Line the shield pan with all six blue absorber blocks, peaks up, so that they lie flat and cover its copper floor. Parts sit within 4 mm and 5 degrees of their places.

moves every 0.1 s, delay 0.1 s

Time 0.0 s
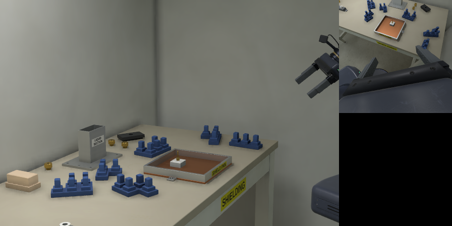C513 R605583678424565505489479597110e644501604

hold
B504503500
B513510500
B524519499
B535527499
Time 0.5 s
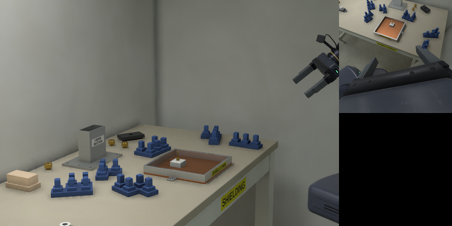C513 R601583680424565506489479597110e641501605

B542533499
B545535499
B543534499
B538530500
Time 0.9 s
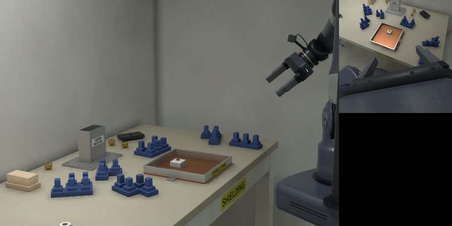C513 R579583687424565506490479597110e620501611

B529523500
B518514500
hold
hold
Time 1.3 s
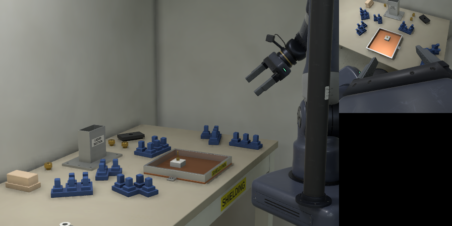C513 R566584691425565506490480597110e605501617

hold
hold
R500501513499502500460
R501502527499504500460
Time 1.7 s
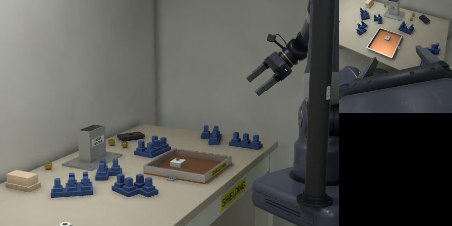C513 R567583693425565506491480598107e605501618

R501506539497508499460
R501511545496512499460
R501517547496514499460
R501523546496515500460
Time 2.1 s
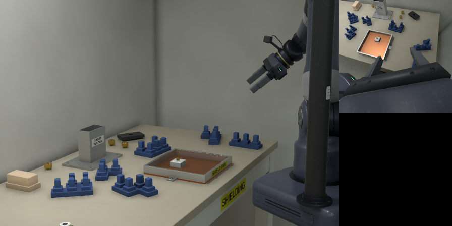C513 R567588711427567514506485599071e606502633

R501528543496515500460
R502531538496515500466
R502536535496515500500
R501540531495515500500
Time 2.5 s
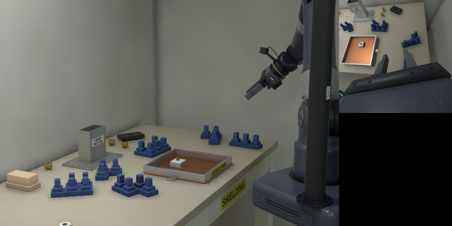C513 R567599727430568524524491597039e606506646

R501543526495515501500
R502545520496515501500
R502544513497514501500
R501541508497511500500
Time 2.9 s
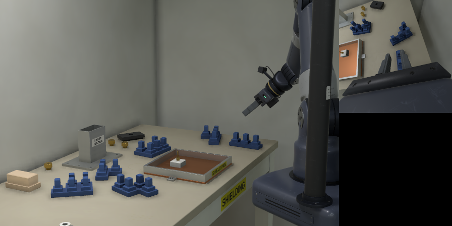C513 R568618738436569533544498590028e606512662

R501532504498507500500
R501522501
R501510500
R500503499500501500500
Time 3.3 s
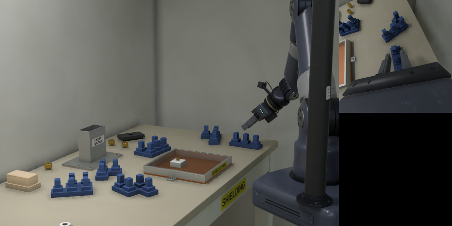C513 R568631739438570537552500586028e605519672

R500499499
hold
R500500499
R500508498
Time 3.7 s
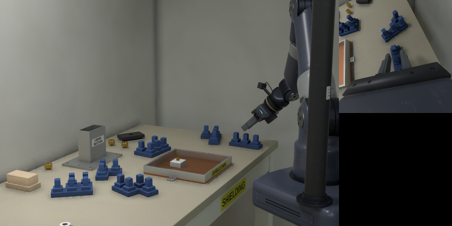C513 R568631739439570537553500585028e605519672

R499515496501500500500
R499517497
R500517499
R501510500
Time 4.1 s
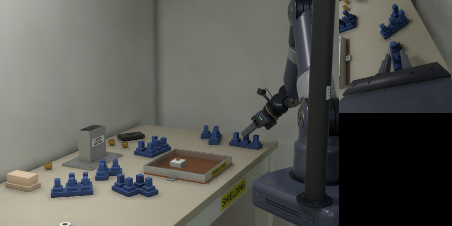C513 R567638738439569538552500585028e605523677

R501503499
R500499499
R500500499500500500472
hold
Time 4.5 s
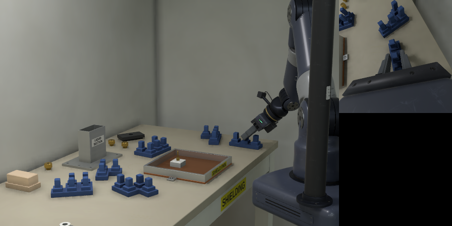C513 R567639738439569538552500585023e605523678

hold
R500499500
hold
hold
hold
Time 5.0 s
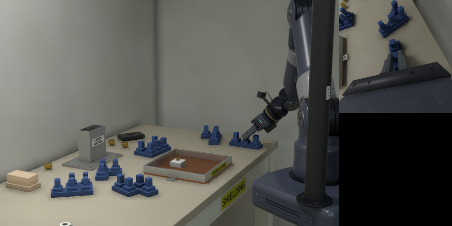C513 R567639738439569538552500585015e605523678

hold
hold
R501498499
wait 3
R500488499
R500475499
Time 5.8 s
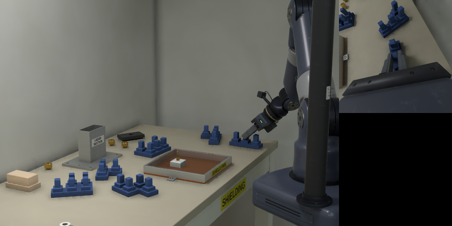C513 R567637738439569538552500585015e605522676

R499461498
R496455496500499500500
R485458488
R472467479499499500500
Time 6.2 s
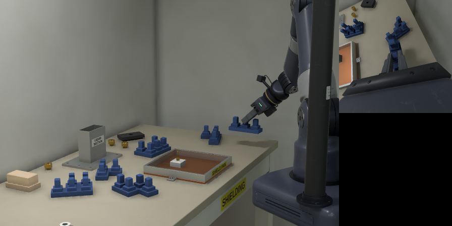C513 R565620736439569538552500585015e603512662

R462481471499499501500
R458492468500498501500
R456498467
R457500467500498500500
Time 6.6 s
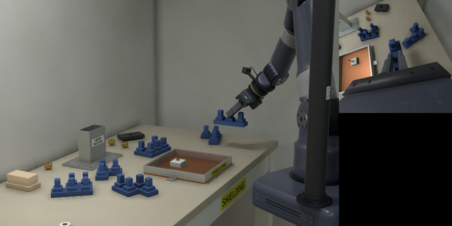C513 R547615723438569536550500586015e597508651

R456500466
R457499467500498501500
R457499467
R457500467499499501500
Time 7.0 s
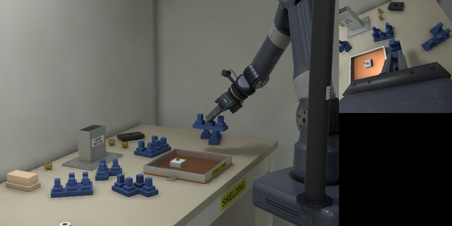C513 R528615708437569535549500587015e590506645

R461506471499498501500
R468514476
R480522485
R490526492
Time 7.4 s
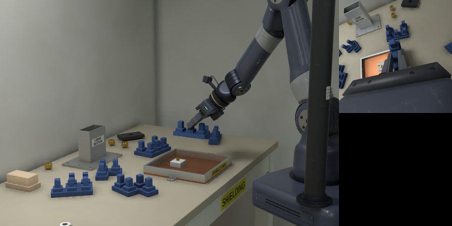C513 R514621698436569533547501588015e582509646

R497524497
R500519499501500500500
R501510500
hold
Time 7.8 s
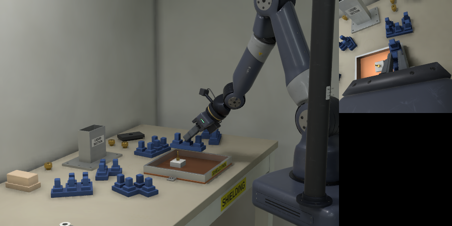C513 R513629697436569533547501588015e576513651

hold
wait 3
R502501499
R503503497
R503503498
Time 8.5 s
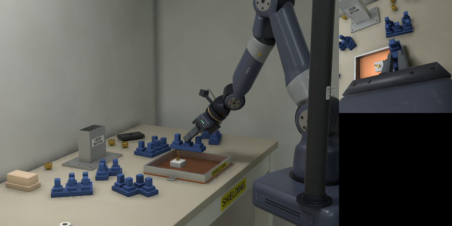C513 R513630697436569533547501588015e575513651

R501503499
R501504500
R500505500
R501506500
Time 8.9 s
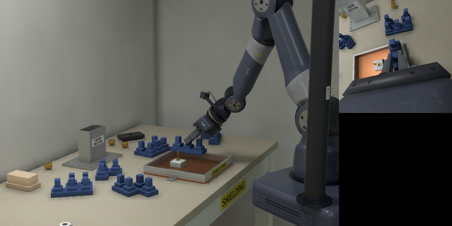C513 R514631696436569533547501588015e574514653

R501508500
R501509501500500499500
R500509501
R500508501
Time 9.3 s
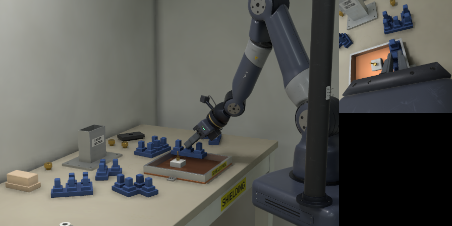C513 R514635697437570533547500588015e571516656

R501505501
R501503501
R501501500
hold
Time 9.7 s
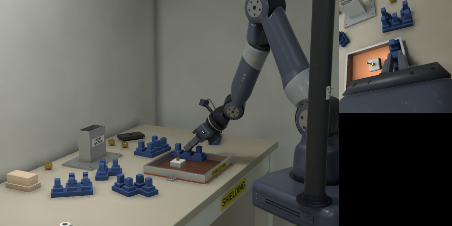C513 R513638697436570533546500589015e570517657

hold
hold
hold
R501500500500500500500
hold
hold
R501500500500500500510
R501500500500500500509
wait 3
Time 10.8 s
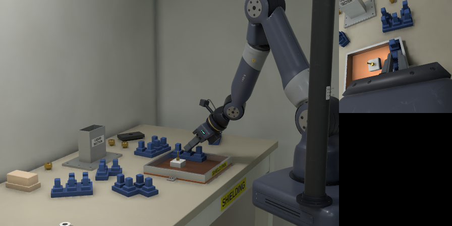C513 R513638697436570533546500589015e570518657

hold
hold
hold
R501492500
R501479500
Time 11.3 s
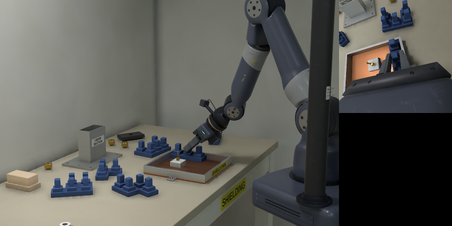C513 R514638697436570533546500589024e571517657

R502471501500499500504
R503470504
R504476510499498500500
R506482514499498499500
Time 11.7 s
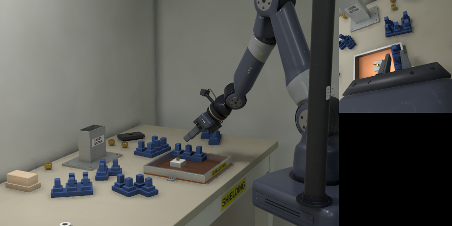C513 R514626698436570533545500589028e579511650

R510489521499497499500
R514494529500495499500
R517499536499494498500
R520500541499494498500
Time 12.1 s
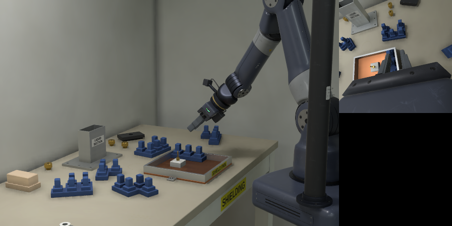C513 R519622709435571528540500592028e584511654

R522501544499494498500
R522500545500494498500
R522500546500493497500
R521500545500493497500
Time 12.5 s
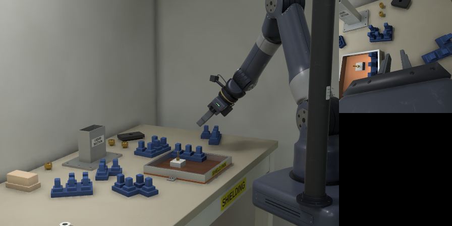C513 R527622729435573521532500595028e587517666

R521500545500494498500
R521500545500494498500
R520504542500494498500
R518511537500495498500
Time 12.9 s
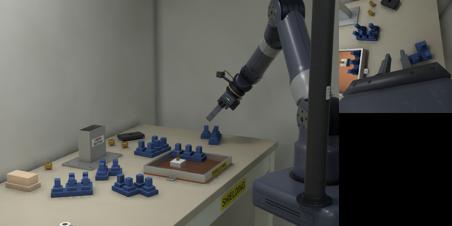C513 R536622749436576514522500598028e591526679

R513517527500496499500
R506518513
R502513504
R501505500
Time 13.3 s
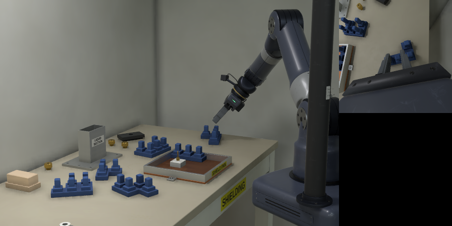C513 R541629758436577511517500599028e592533686

hold
hold
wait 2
R500499499
R499499498
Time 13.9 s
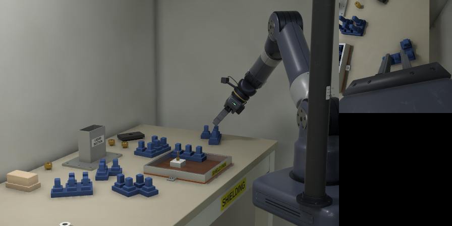C513 R541630759436576511517500598028e592534687

hold
hold
hold
R500507500
R500515500
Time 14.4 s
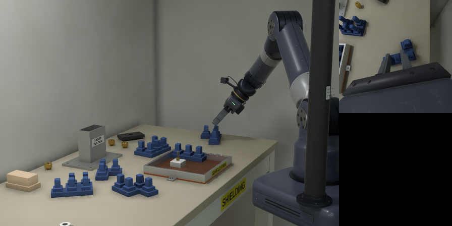C513 R540630758436576511517500598028e592534687

R500519500
R500517500
R500511499
hold
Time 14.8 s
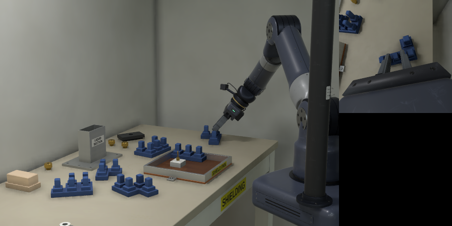C513 R540638759436576511517500599028e591538690

hold
R501499499500500500472
hold
hold
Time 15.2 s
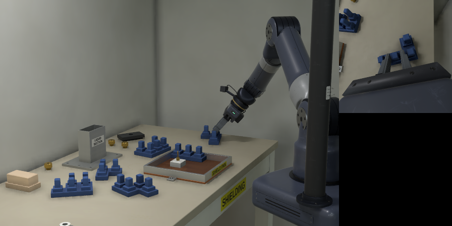C513 R540639758437576511517500599019e591538690

hold
hold
hold
R500488500
R500474500
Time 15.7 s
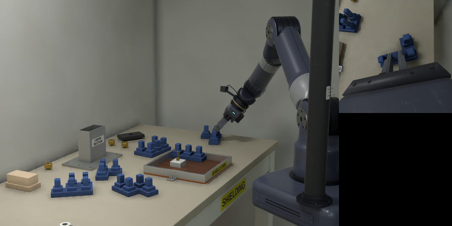C513 R540637759436576511517500598015e591537690

R500460499501500500500
R499453497501502501500
R495456490502508503500
R490463482502514505500
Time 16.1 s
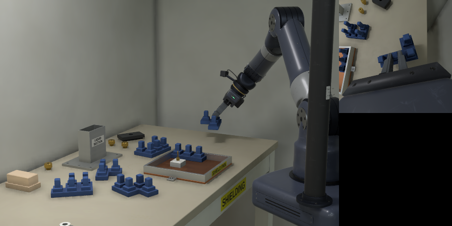C513 R539619757436575516523499597015e592527681

R487475477501517506500
R487486476499517506500
R487493474497518505500
R486496473497518504500
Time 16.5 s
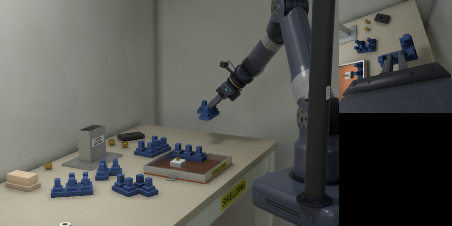C513 R533612747436570532547503588015e591517667

R485498471497518504500
R486499470497517503500
R485499468497518503500
R484499466497518502500
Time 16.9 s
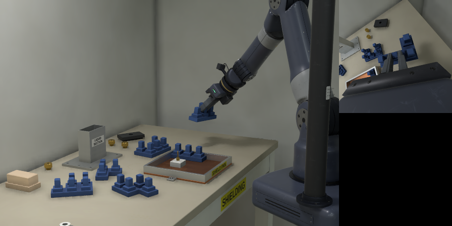C513 R527612734444569546569509572015e587511655

R484500464497518502500
R483500463498518502500
R482499461498518501500
R482500460498518501500
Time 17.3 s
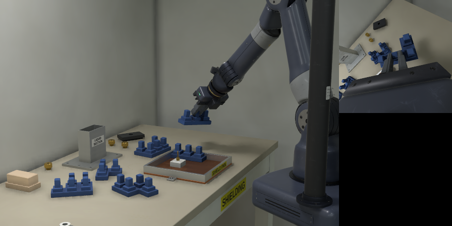C513 R520612718456569558586513550015e583508644

R481500458497519501500
R482500458498518501500
R482500458498518500500
R483501459498518500500
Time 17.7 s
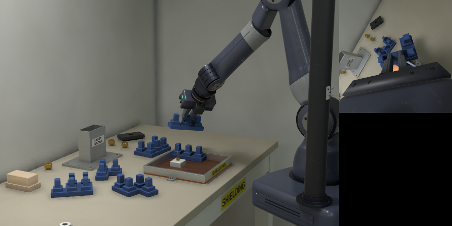C513 R512612700473570566596515523015e576507635

R483501460497519500500
R485500463497518499500
R485500464497518499500
R486501466497518499500
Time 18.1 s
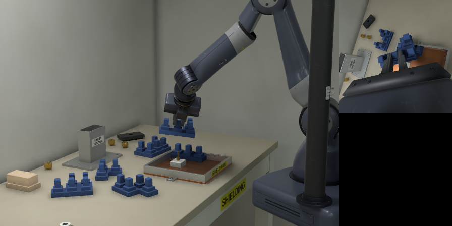C513 R505612683493573568599514495015e567510629

R487501467497518499500
R489503469497518499500
R490509471496518497500
R491516473496517495500
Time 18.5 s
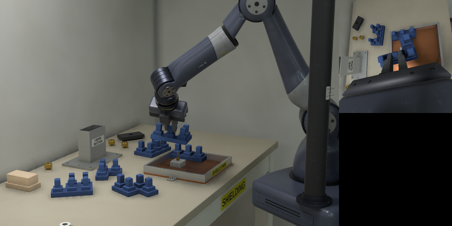C513 R499614668513576563594511468015e556516625

R494525480497513493500
R497532486498509493500
R499529493499505496500
R500520498
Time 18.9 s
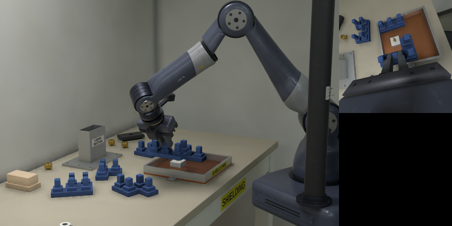C513 R497626661529576558589501454015e543526624

R501509501
R501503501
hold
hold
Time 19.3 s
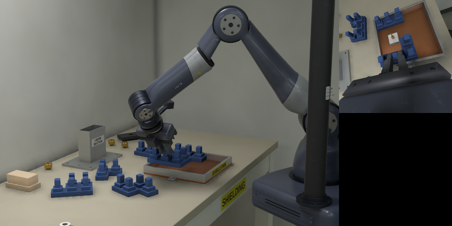C513 R497629662529576558589501454015e542527624

hold
hold
hold
R502499501
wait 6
R501499501500500499500
R500500501501501498500
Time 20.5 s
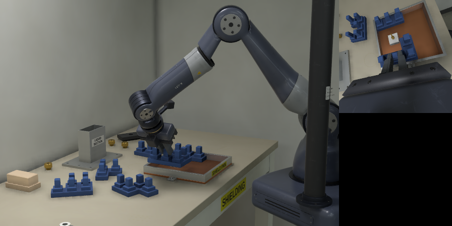C513 R497629662529576558589501454015e542527624

R500503501
R501506500
R502508500
R501509500
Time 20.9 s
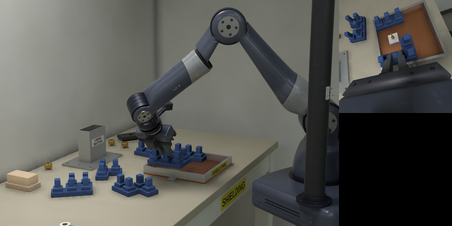C513 R497630662531575558588500453015e540529624

R500509500
R500509500
R500508499
R500505499
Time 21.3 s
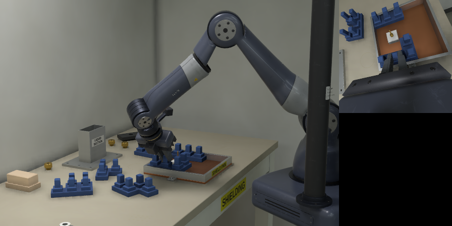C513 R497635662531575558588500453015e537531624

R501502499
hold
R501500500
hold
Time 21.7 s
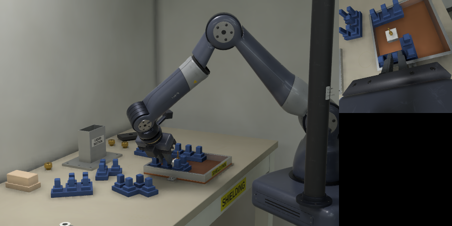C513 R497637662531575558588500453015e537532624

hold
hold
R501499500500500500510
R501499500500500500509
hold
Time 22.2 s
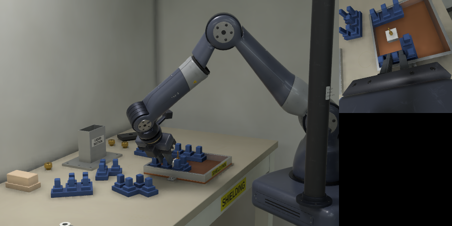C513 R497637662531575558588500453025e537532624

hold
R501492500
R501479500
R493471501500497500504
R479471501500493501500
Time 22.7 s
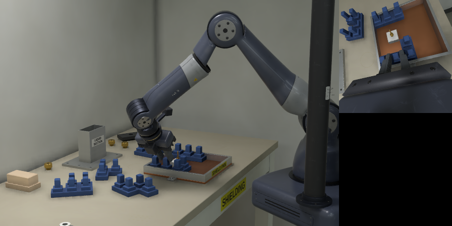C513 R496631662531575558589500454024e540529624

R465478502500490501500
R455489502500487500500
R450498502500485500500
R448500502499484500500
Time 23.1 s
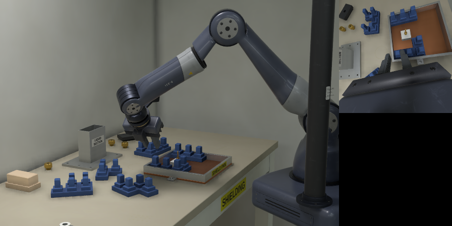C513 R480624663520576562595500469028e536533623

R447499503499484500500
R447499503500485501500
R450503502500485501500
R456509501500486501500
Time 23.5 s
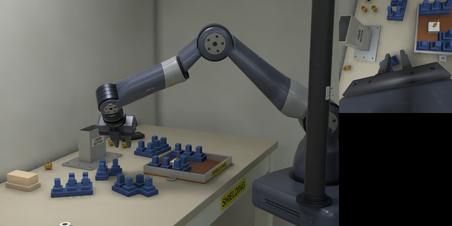C513 R457624664506576564600499491028e528544623

R468513501500490501500
R483516500500494501500
R495513500
R500506500
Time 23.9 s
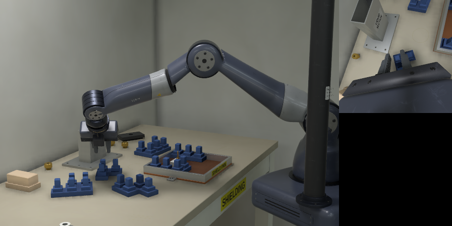C513 R445629664498577564600500503028e524551623

hold
hold
R503507500
R505514500500499500500
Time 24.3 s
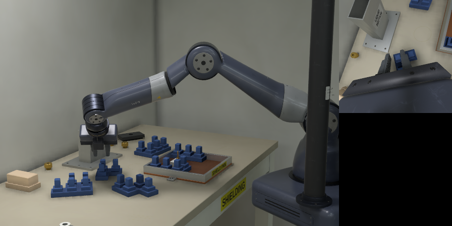C513 R445632664498577564600500504028e523552623

R504517501
R502515501
R502510500
hold
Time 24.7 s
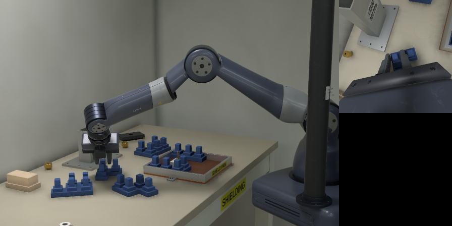C513 R446638664497577564600500504028e522554624

hold
R500498500500500500472
hold
R501499500
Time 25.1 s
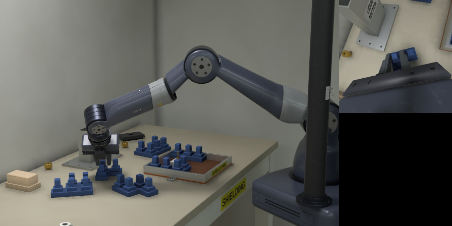C513 R446638664497576564600500504020e522554624

hold
hold
hold
R501487500
R501474500
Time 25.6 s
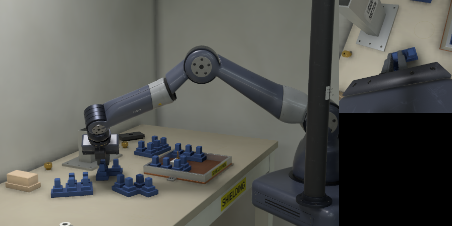C513 R446637664497576564600500504015e523554624

R502459500501499501500
R503454500502496501500
R507459499504490500500
R511471499505485499500
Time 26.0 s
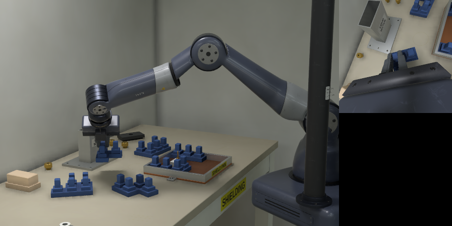C513 R447620664492575566599500512015e529542623

R512481499506482498500
R513487498506482497500
R514490498506482497500
R514492498505482497500
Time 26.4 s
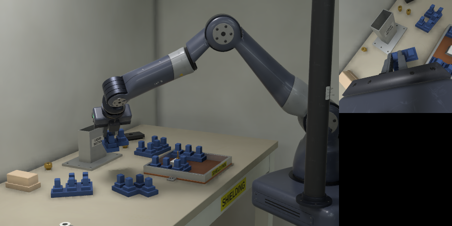C513 R452613663476569568592494538015e539530622

R515495497505482496500
R516497497505482496500
R517498497504482496500
R517498497503482496500
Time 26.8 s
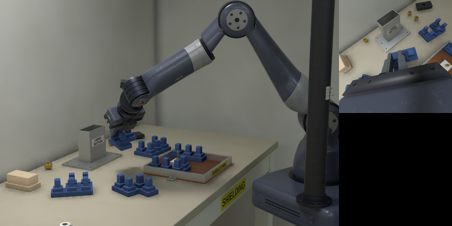C513 R457612662464566565580487558015e545524622

R517498497503482496500
R517499496503482496500
R518499496502482496500
R519499496502481497500
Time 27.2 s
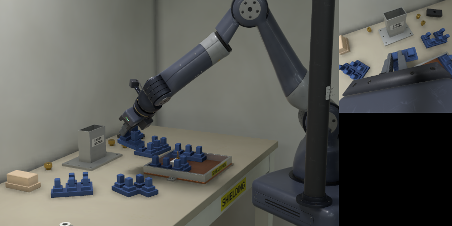C513 R464612661451566556560479577015e554517623

R519499496502481497500
R519499496502482497500
R519499495501482497500
R521500495501481497500
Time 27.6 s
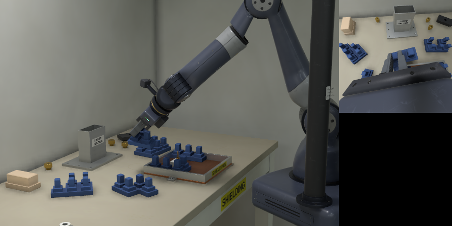C513 R473612659439568541532474591015e566510626

R522500495501481497500
R523500495501481497500
R523499495501481498500
R523499495500481498500
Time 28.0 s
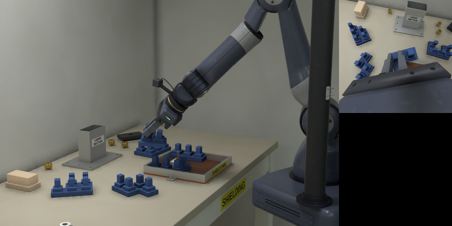C513 R482612656432570523504472596015e575507628

R525500494500481497500
R526501494500481497500
R526501494499481497500
R525500495499481497500
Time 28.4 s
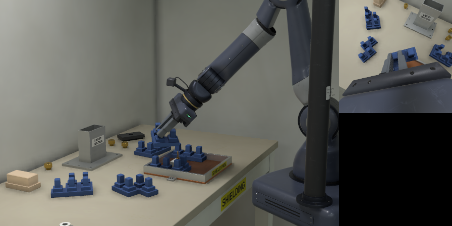C513 R493612653431573503475473593015e582505630

R526500495499481497500
R526500494499481497500
R526500494499482497500
R526500494498482497500
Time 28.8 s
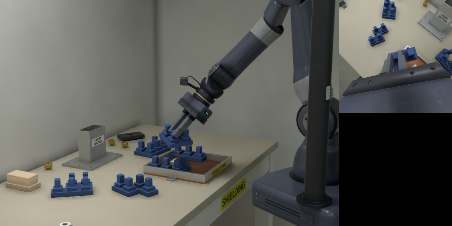C513 R504613651437576483449476583015e586504631

R525501495497482496500
R524503495497482496500
R522505495496482495500
R520507496496483495500
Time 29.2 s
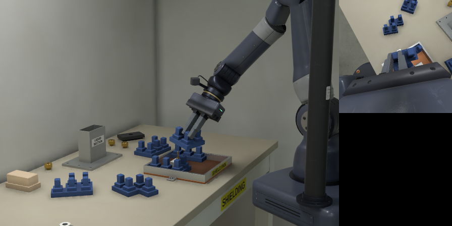C513 R513614649447578466430482569015e587504633

R519510496495484494500
R518513496494486494500
R515519496493488493500
R511524497493491494500
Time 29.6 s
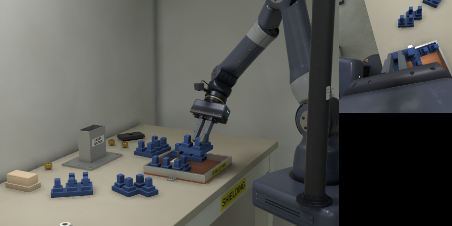C513 R522620647466578447414496550015e580508643

R506523498495495496500
R502519500
R501510500
R501503500
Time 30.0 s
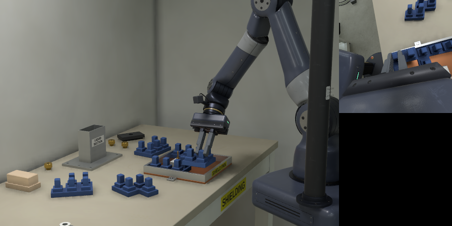C513 R523628646471577442411502546015e573513649

hold
hold
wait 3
R498501500500499500500
R497503501
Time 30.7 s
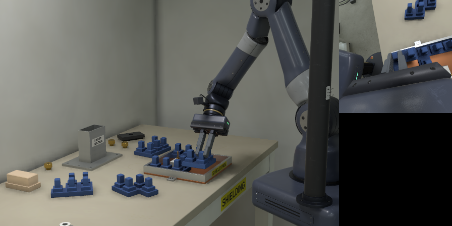C513 R523628646471577443411502546015e573513649

R498504501
R500503500
R500504500
R500505500
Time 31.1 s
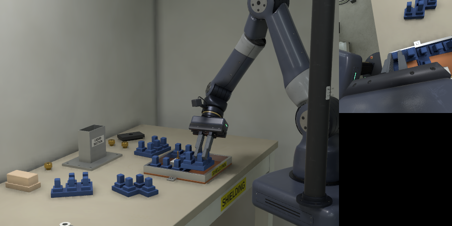C513 R522631646472577442411502546015e571514651

R501507500
R501508500
R501509500
R501509499
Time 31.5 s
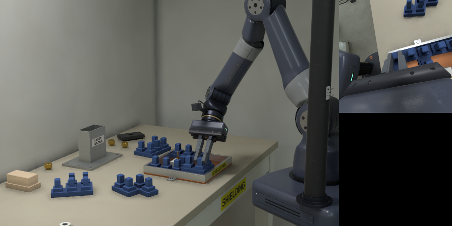C513 R522634646472577442411502546015e570515652

R501508499
R500506499
hold
hold
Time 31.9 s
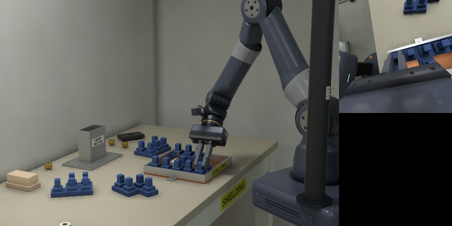C513 R522637646472577442411502546015e567517654

hold
R501500500500500500510
R501500500500500500509
hold
hold
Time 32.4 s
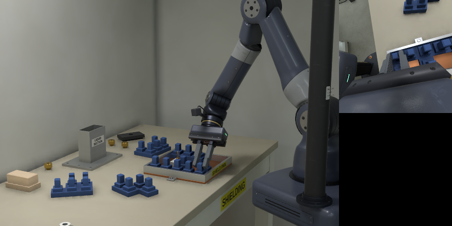C513 R522637646472577442411502546024e567518654

R501492500
R501479500
R499468505500500500504
R494462514500501500500
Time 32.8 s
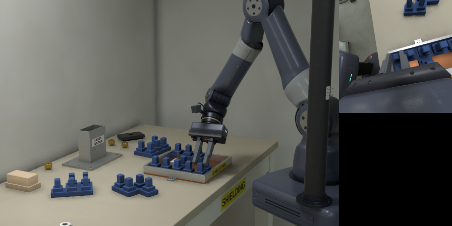C513 R522631646472577442411502546024e572514650

R488468526
R482482537499502501500
R479494545
R478499546499502501500
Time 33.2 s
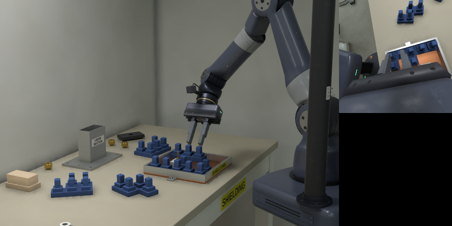C513 R516620657470577443412501547028e574513651

R478500546499502501500
R478500545499502501500
R478500545499502501500
R478499545500503501500
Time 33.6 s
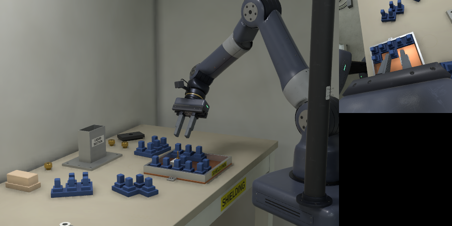C513 R505620679468575442413501550028e566525666

R479499545500503501500
R479500545500503502500
R479501545
R478500545499502501500
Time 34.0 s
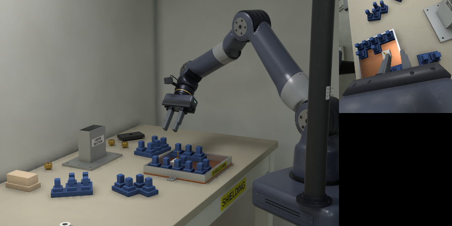C513 R495620699465574443415501553028e561538677

R480506540499502501500
R484517534500502501500
R489523524500502501500
R494522512
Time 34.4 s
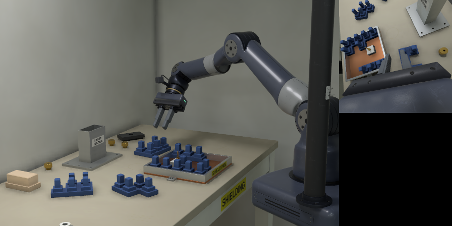C513 R487625716463573443417501555028e556556687

R498514503
R500506500
hold
hold
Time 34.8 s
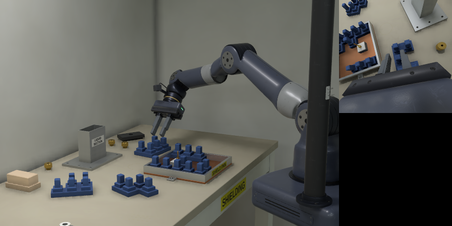C513 R486631718462573443417500556028e556559688

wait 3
R501499499
hold
R501499499
hold
hold
R499507500
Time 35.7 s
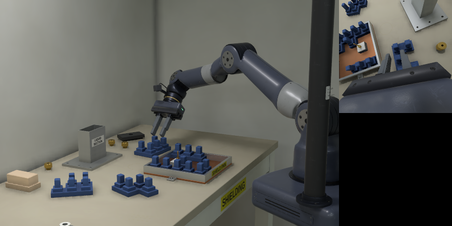C513 R486631718462573443417500556028e556559688

R498515500
R498518500
R500516500
R501510499
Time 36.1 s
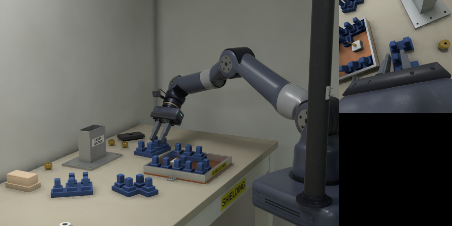C513 R485638718462573443417500556028e555563689

hold
hold
R501499500500501500472
hold
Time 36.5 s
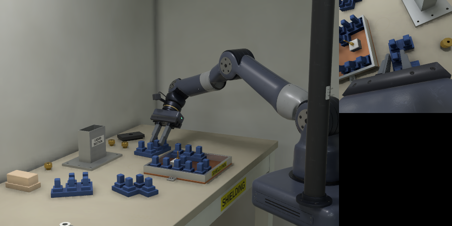C513 R485639718462573443417500556027e554564689

hold
hold
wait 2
R501488499
R501476499
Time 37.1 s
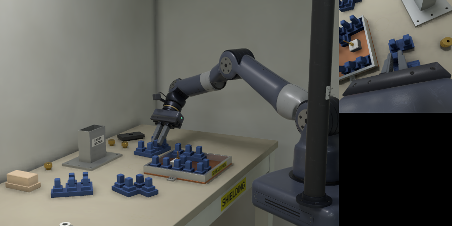C513 R485639718462573444417501556015e555564689

R501465500
R501460500
R501459500
R501464499500499501500
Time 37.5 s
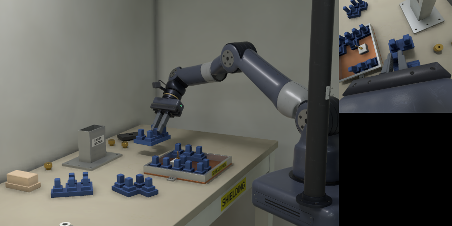C513 R485623718462573444418500557015e556555686

R501478499
hold
hold
hold
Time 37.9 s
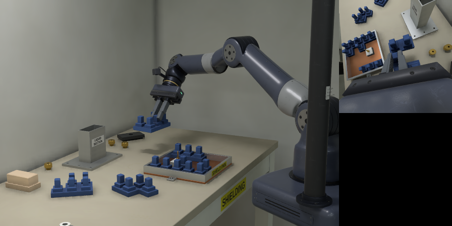C513 R485616718462573443417500556015e557553685

hold
B498503500
B493513500
B485527500
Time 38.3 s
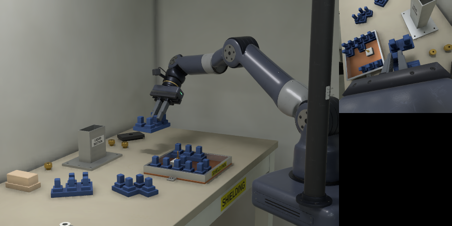C513 R484616716462573443417500556015e556553683

B479539500
B475546500
B473549499
B475546499
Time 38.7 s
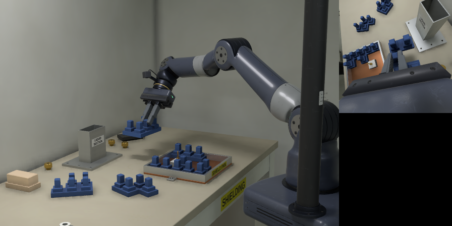C513 R474616696462573443417500556015e546553664

B479539500
B485527500
B492514500
hold
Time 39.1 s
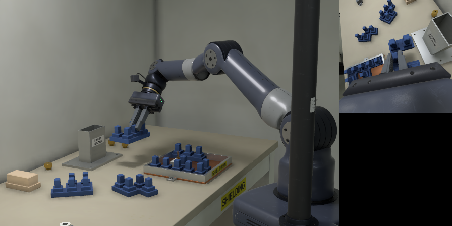C513 R467616683462573444417500556015e540553652

hold
hold
hold
R504497498498507501500
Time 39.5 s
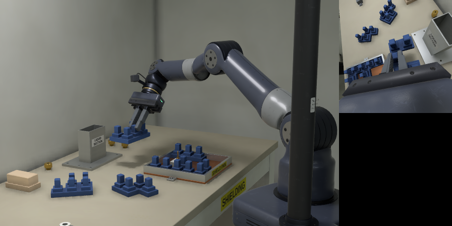C513 R468616684462573443417500556015e540553652

R507497498495514502500
R507496499494517502500
R504497500495517502500
R503497500496518502500
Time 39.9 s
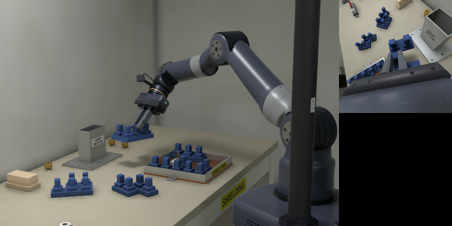C513 R470615684447568449432503573015e545544649

R503498500496519502500
R503498501496518502500
R503498501496518501500
R504498500497518501500
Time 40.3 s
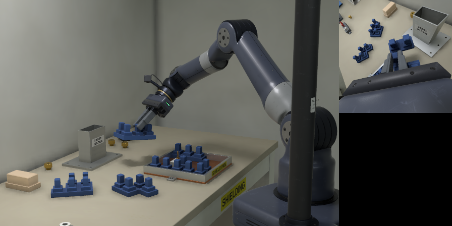C513 R471615684433563461455507589015e550536646

R504498500497519501500
R504498501497519500500
R504498502497518500500
R504498501497518500500
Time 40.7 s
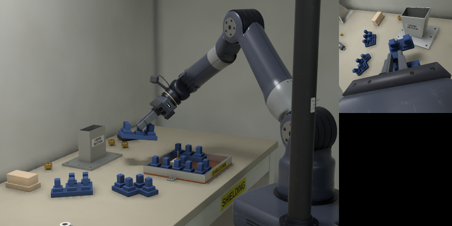C513 R472615685424562479482511598015e553529640

R505499501498518500500
R505499501498519499500
R506499501498519499500
R506499501498519499500
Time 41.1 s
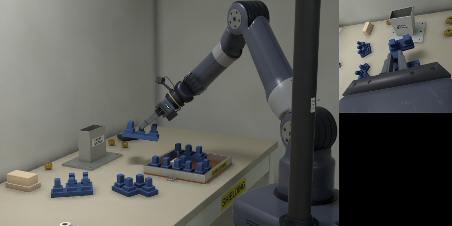C513 R474615685421562499510514599015e556523634

R507499501499518499500
R507499501499518499500
R507499501499519499500
R507499501499519498500
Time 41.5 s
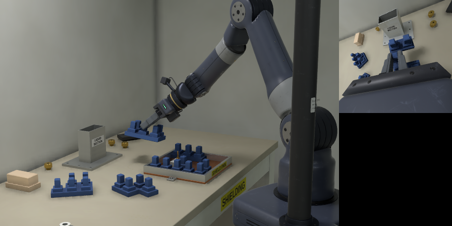C513 R477615686425563520537516591015e557518627

R507499501499518498500
R508499501499518499500
R508500501499518499500
R508499501500518498500
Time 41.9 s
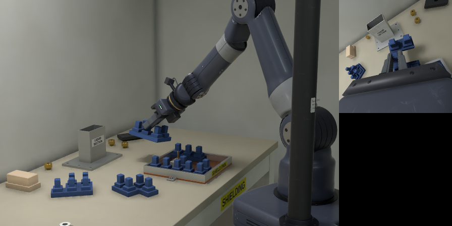C513 R480615687435565538561516577015e556515622

R509499501500519498500
R509499500499519498500
R509500500499519498500
R510500500500519498500
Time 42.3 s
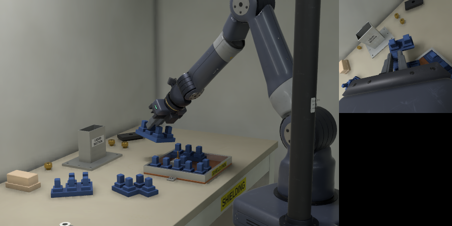C513 R484615687450568554581514557015e555514617

R510500500500518498500
R509500499500518498500
R509501499499519498500
R509502499499519498500
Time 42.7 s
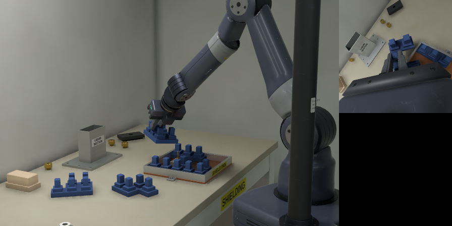C513 R488616687469569565594512532015e551514614

R510502499499518498500
R510502499499518498500
R509502499499518498500
R508504499499518497500
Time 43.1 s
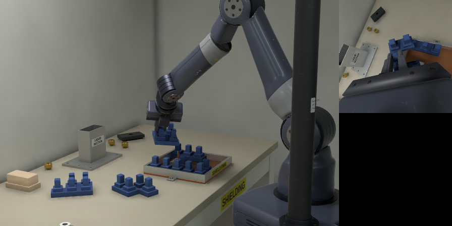C513 R491617687490571570599509505015e547516613

R508504499499519497500
R508504499499519498500
R508503498499518498500
R508504498499518498500
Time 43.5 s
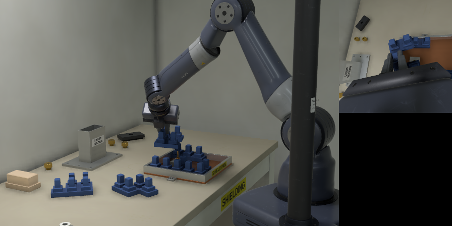C513 R494619686513572568597505476015e541520614

R507505498499518498500
R506508498498515498500
R504509498498511498500
R503505499
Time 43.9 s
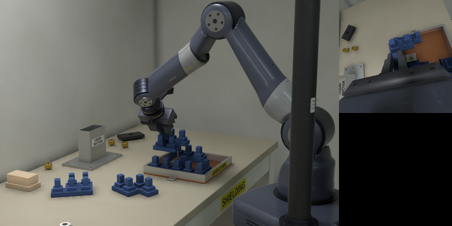C513 R497622685530573562589501455015e535525617

hold
R502499500500500500500
hold
R501499500
hold
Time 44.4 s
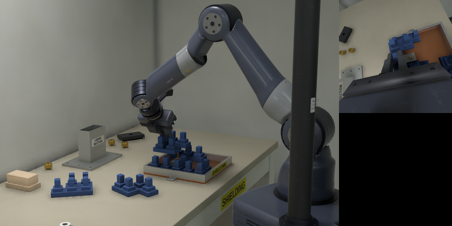C513 R497623685531573561589501454015e534526617

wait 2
R502503498500501499500
R503508497500501498500
R502512497
R501512499
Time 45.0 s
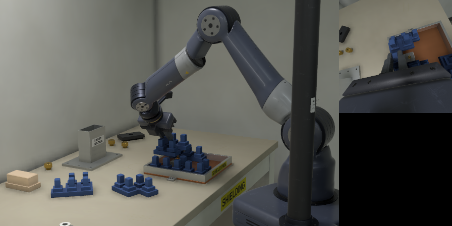C513 R497626684533572561588499453015e533528618

R501511500
R501508500
R501506499
R501505499
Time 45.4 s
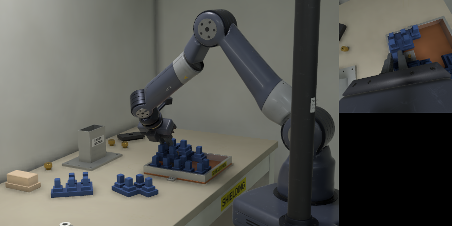C513 R497630684533572561588499453015e531530619

R502506500
R502508500
R501509500
R501509499
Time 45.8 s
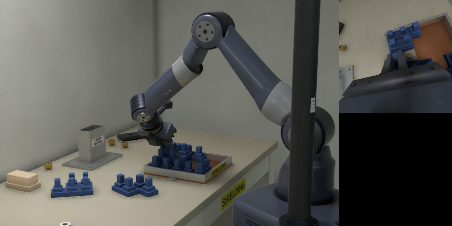C513 R497634685533572561588499453015e529532620

R501508499
R500505500
R500502500
hold
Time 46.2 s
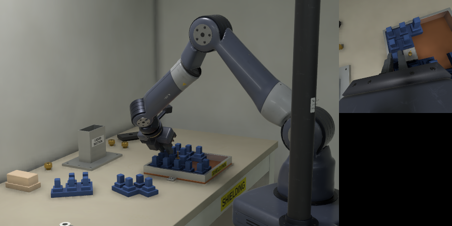C513 R497637685532572561588500453015e528533620

hold
R501501500500500500510
R501501500500500500509
hold
hold
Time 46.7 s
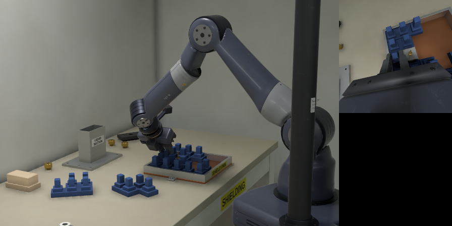C513 R497637685532572561589500453025e528533620

R502491500
R501478500
R497467496500499500504
R490461489500497500500
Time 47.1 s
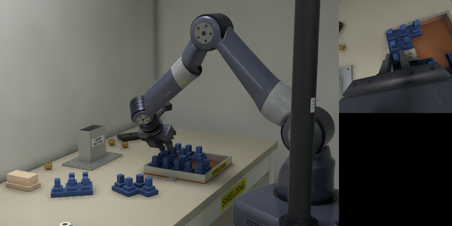C513 R497631685532572561589500454025e531529618

R479465481500494500500
R470479472499492500500
R465492467499490500500
R462497465499489501500
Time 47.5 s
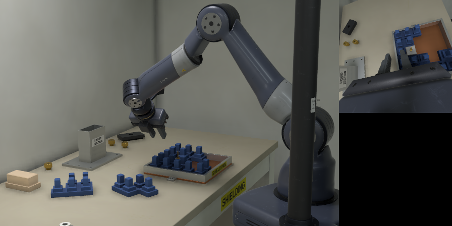C513 R486620675526573563593499462028e531525610

R461499465499490501500
R462500465499490501500
R462500465499489501500
R462499465499489501500
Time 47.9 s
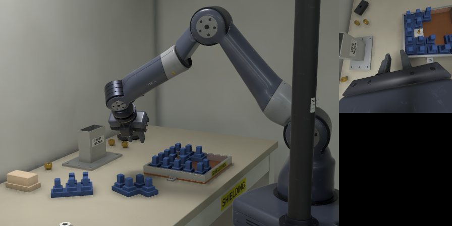C513 R469619660515574566597500478028e526528602

R463500465499490500500
R462500465499490500500
R462499465499490501500
R462499465498489501500
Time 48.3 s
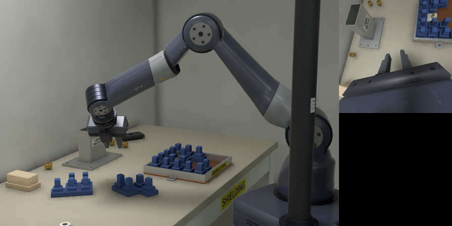C513 R452620644505575566600499493028e519533595

R463500465498489500500
R462500464499490500500
R465507467499490501500
R472518473499492501500
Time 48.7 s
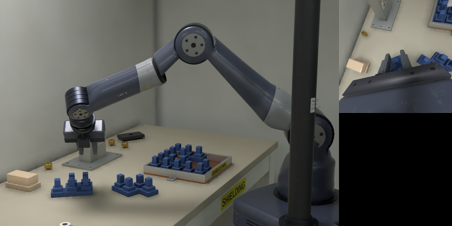C513 R435620629495576565600499508028e513540588

R481523482500494500500
R490522490
R498514497
R501506500
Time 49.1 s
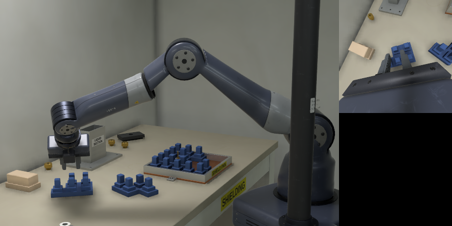C513 R428629622491576564599499515028e508547586

hold
hold
hold
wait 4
R503507498499499501500
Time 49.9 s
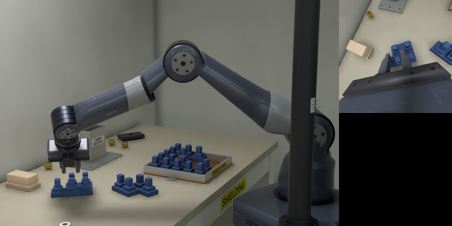C513 R428630622491576564599499515028e508547586

R504515496
R503519497500499500500
R502518499
R501510500
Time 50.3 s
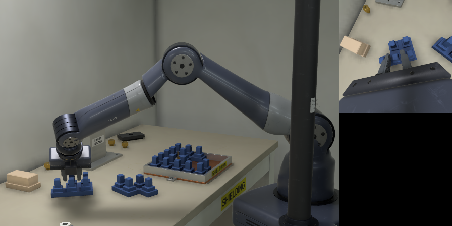C513 R428637621489577563599500517028e508548585

R501502500
hold
R501499500500500500472
hold
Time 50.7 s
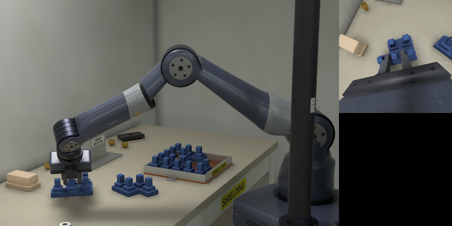C513 R428638621489576564599500517024e507550585

hold
hold
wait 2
R501488500
R501475500
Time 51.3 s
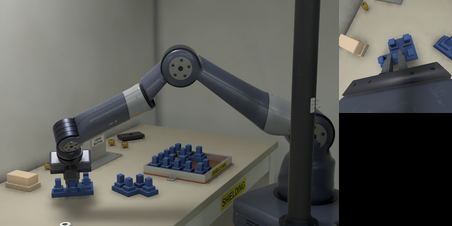C513 R428638621490577564599500517015e507549585

R501460500500500501500
R504454501501498501500
R513453507503494501500
R524459513504490501500
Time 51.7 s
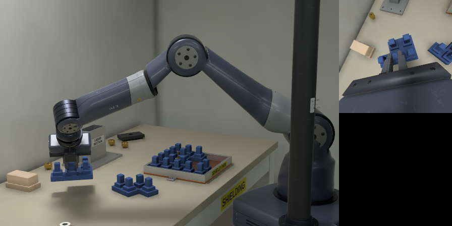C513 R429621622487576564598500519015e515538586

R533473517505487499500
R538485520506484497500
R541494521505483495500
R544497522504483495500
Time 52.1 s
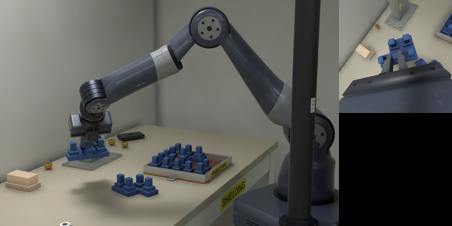C513 R443612629475572565592496540015e530522589

R545498523504483496500
R546498523503484496500
R547499522502485496500
R547499522501486497500
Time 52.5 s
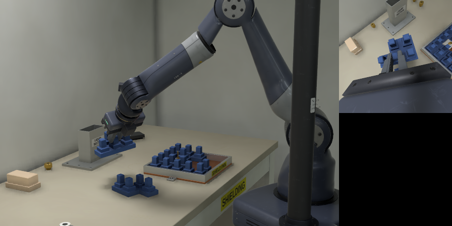C513 R460611638465570562580489559015e543513593

R548499523500487498500
R549499524500488499500
R547499523500489499500
R548499523500491499500
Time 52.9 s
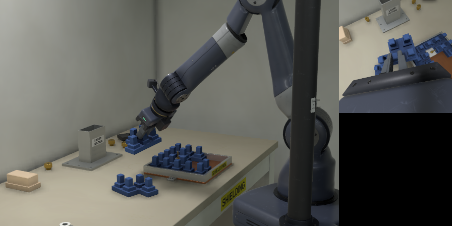C513 R483611649454572552564486575015e563506597

R549499523499492500500
R548499523499493501500
R548499524499495501500
R549499524499496501500
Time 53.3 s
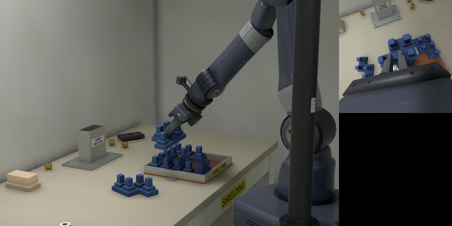C513 R504611659447572545555488583015e575503598

R548499523499497501500
R548500524498497501500
R546507523496497500500
R543516521495498500500
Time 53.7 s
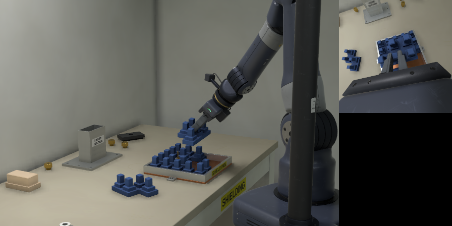C513 R524612669444572540550492586015e581503601

R532527515493498500500
R519534508492499499500
R508530503495500499500
R503521501
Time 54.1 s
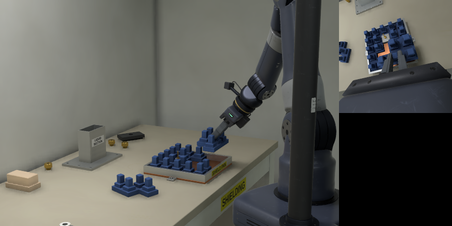C513 R536624674443577530548501588015e580507616

R501510499
R500503499
hold
hold
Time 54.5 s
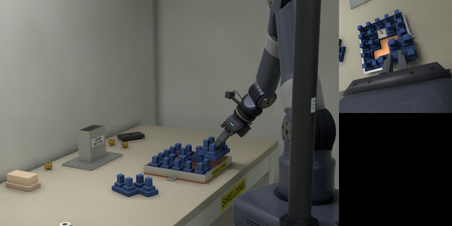C513 R536628674444577530548501588015e579508619

hold
hold
R500499500
R499499500
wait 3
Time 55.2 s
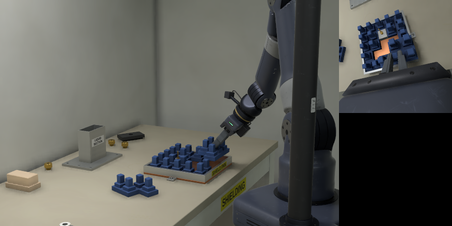C513 R536628674444577530548501588015e579508619

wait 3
R499501499500499500500
R498504499501499499500
R499508500
R500511500
R501511500
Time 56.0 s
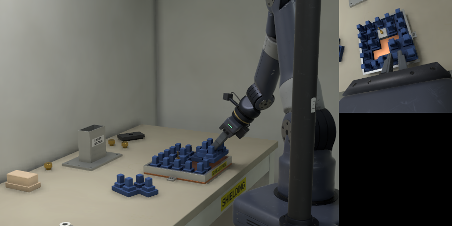C513 R535631674444577530547500588015e578510622

R501509500
R501508500
R501509500
R501508500
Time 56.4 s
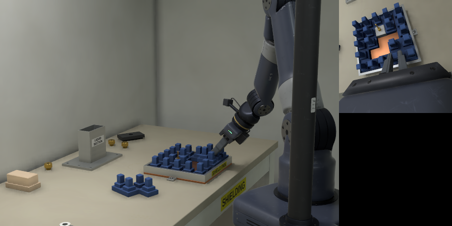C513 R535635674444577530547500588015e577512627

R501506500
hold
R501500500
hold
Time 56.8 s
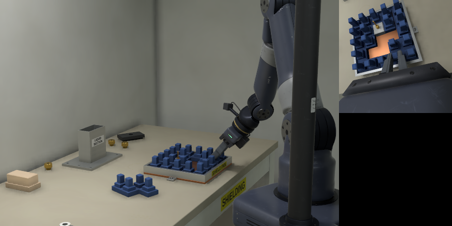C513 R535637674444577530547500588015e576513629

hold
R501500500500500500510
R501500500500500500509
hold
hold
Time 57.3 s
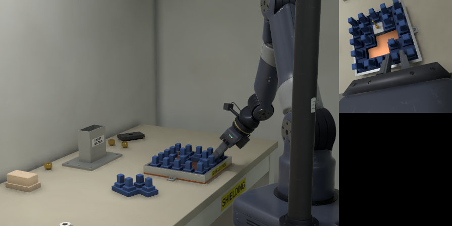C513 R535638674444577530547500588024e576513629

R500491500
R500477500
R495465495501501500504
R484461487504503500500
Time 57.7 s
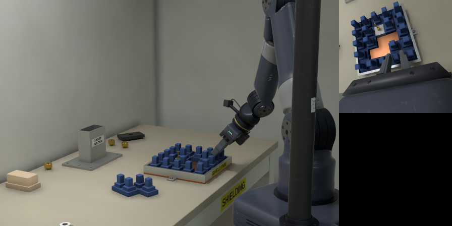C513 R535633675444577530547500588024e577511624

R472469478504504499500
R464485469500504499500
R460496466497505499500
R458500465497505498500
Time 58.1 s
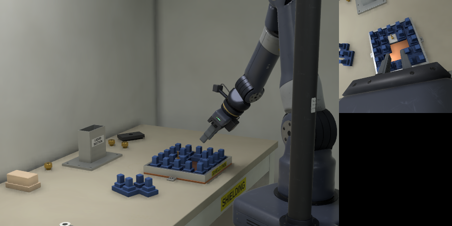C513 R522621664447577535552497585028e575504604

R457500465498504499500
R457500465498504500500
R458500465499505501500
R458500465499506502500
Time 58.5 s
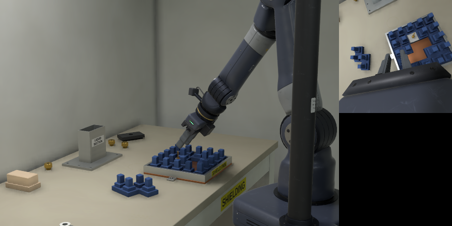C513 R504621649451579538559498581028e568505599

R457499465500507504500
R458500466501508504500
R460505468500508504500
R466516472499508502500
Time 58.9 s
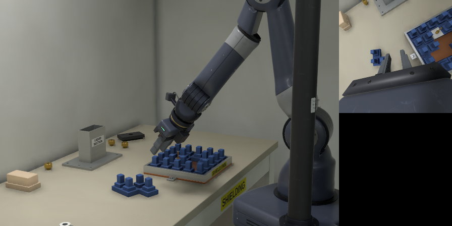C513 R485621634452576544568500574028e556507594

R476523481500507500500
R489523491500504498500
R498517497
R501507500
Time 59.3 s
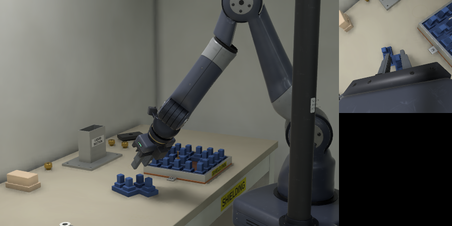C513 R476630627456576548574500568028e544512592

hold
hold
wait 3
R502499501
hold
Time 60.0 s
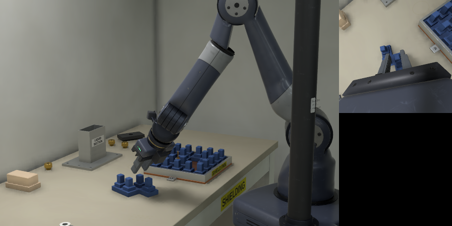C513 R476632627456576547574500568028e543513593

hold
hold
R501507500
R501514501
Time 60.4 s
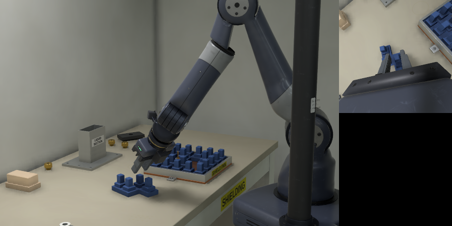C513 R476633627456576547574500568028e542514593

R501517501
R501515501
R501508500
R501502500
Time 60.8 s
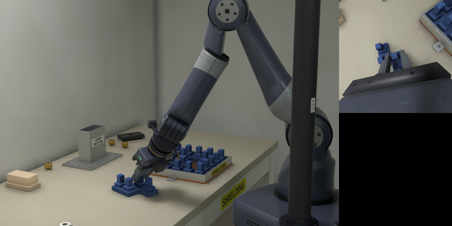C513 R476639627456576547573500568028e537517594

hold
R502499500500500500472
hold
hold
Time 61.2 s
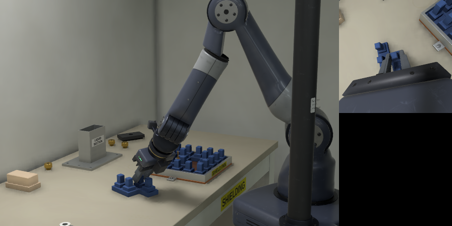C513 R476639627456576547573500568016e537517594

hold
hold
hold
R500488500
R500475500
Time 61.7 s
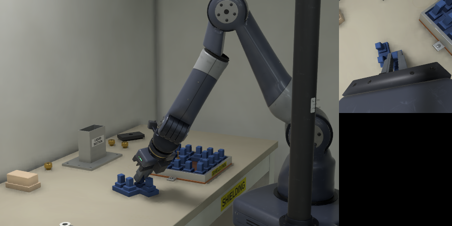C513 R476637627456576548574500568015e538516594

R501463501
R502457503500502500500
R508460509500508500500
R516467516500514500500
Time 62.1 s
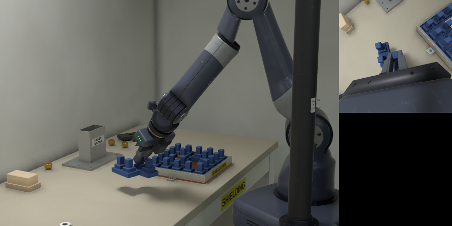C513 R478621629459577550577500564015e552509591

R523480521500517500500
R526490524500519500500
R527496526500520501500
R527498526500519501500
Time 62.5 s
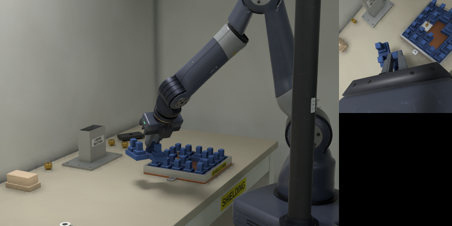C513 R487615637472577557590500544015e557507592

R527499525500519500500
R527500524500519500500
R527500525500519500500
R528499525500519500500
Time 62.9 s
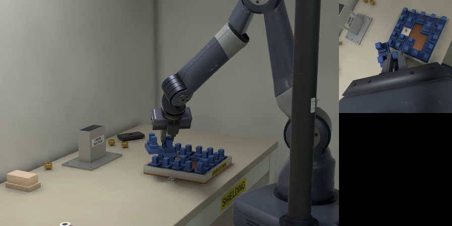C513 R498615648489577563599501516015e558507594

R527499524500519500500
R527499523500519500500
R527500523500519500500
R528500524500519500500
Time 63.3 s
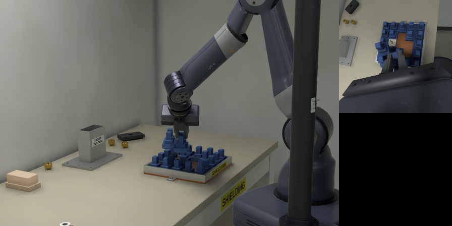C513 R511615660510577563599501484015e557508599

R527503523500519500500
R526507522501518500500
R521519517501516500500
R515528512500512500500
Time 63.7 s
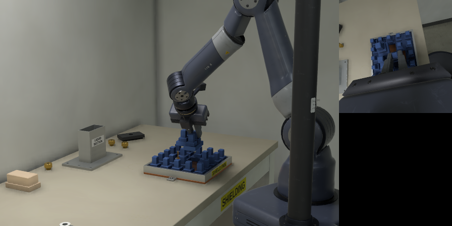C513 R522619669526577559591501458015e554511606

R508527506500507500500
R503519501
R501510499
hold
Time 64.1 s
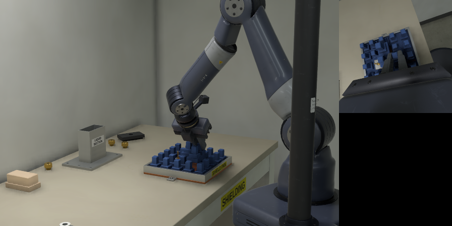C513 R524628670530577557588501453015e548514611

R501499500
hold
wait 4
R500501500
R500503500500500499500
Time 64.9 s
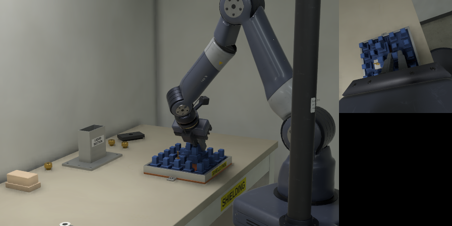C513 R524628671530577557588501453015e548515611

R500507500
R501509499
R501510499
R501509500
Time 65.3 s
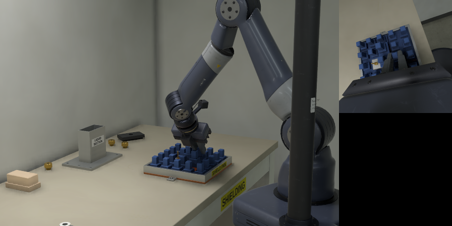C513 R524632670530576557588500453015e545517613

R501509500
R501508500
R501508500
R501506500
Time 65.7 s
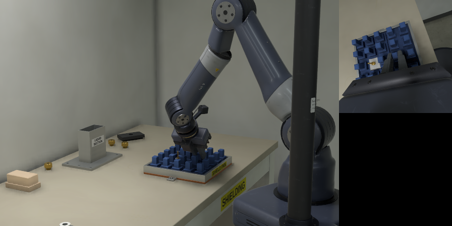C513 R524636671530576557588500453015e542519615

R501503499
hold
hold
hold
R501501500500500500510
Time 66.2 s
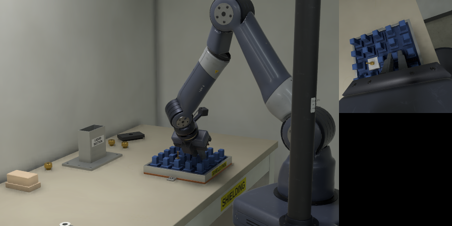C513 R524637670530576557588500453015e542520615

R501501500500500500509
hold
R501499500
R501492500
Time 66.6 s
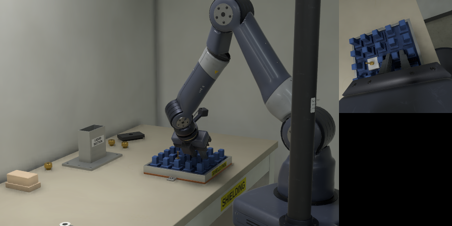C513 R524637671530576557588500453024e541520615

R501481500
R500469499500500500504
R500460498
R498456494500500500521
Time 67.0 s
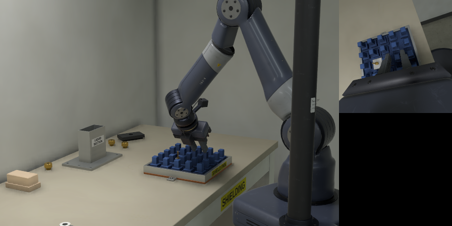C513 R523626670531576557588500453028e549514610

R495455490
R492460484
R489466479
R488476477
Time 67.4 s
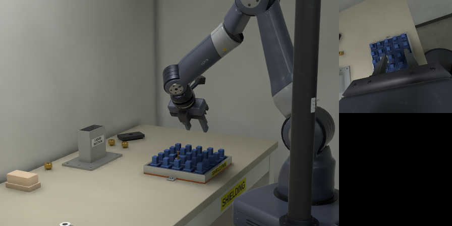C513 R521610665530576557588500453049e556509603

R490487480
R494495487500500500500
R498498494
hold
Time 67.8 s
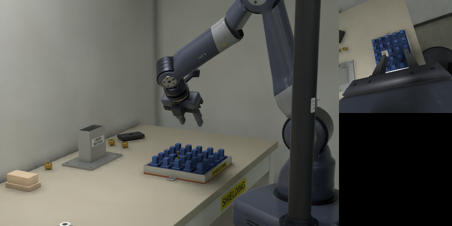C513 R517605657530576557588500453049e559507598

hold
hold
hold
hold
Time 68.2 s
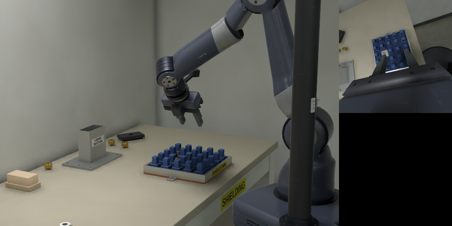C513 R517605657530576557588500453049e559507598

hold
hold
hold
hold
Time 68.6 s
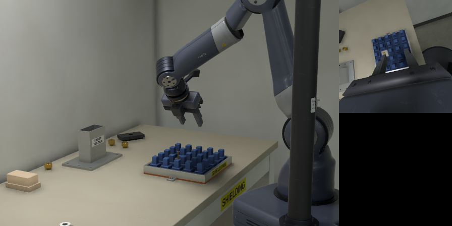C513 R517605657530576557588500453049e559507598

done
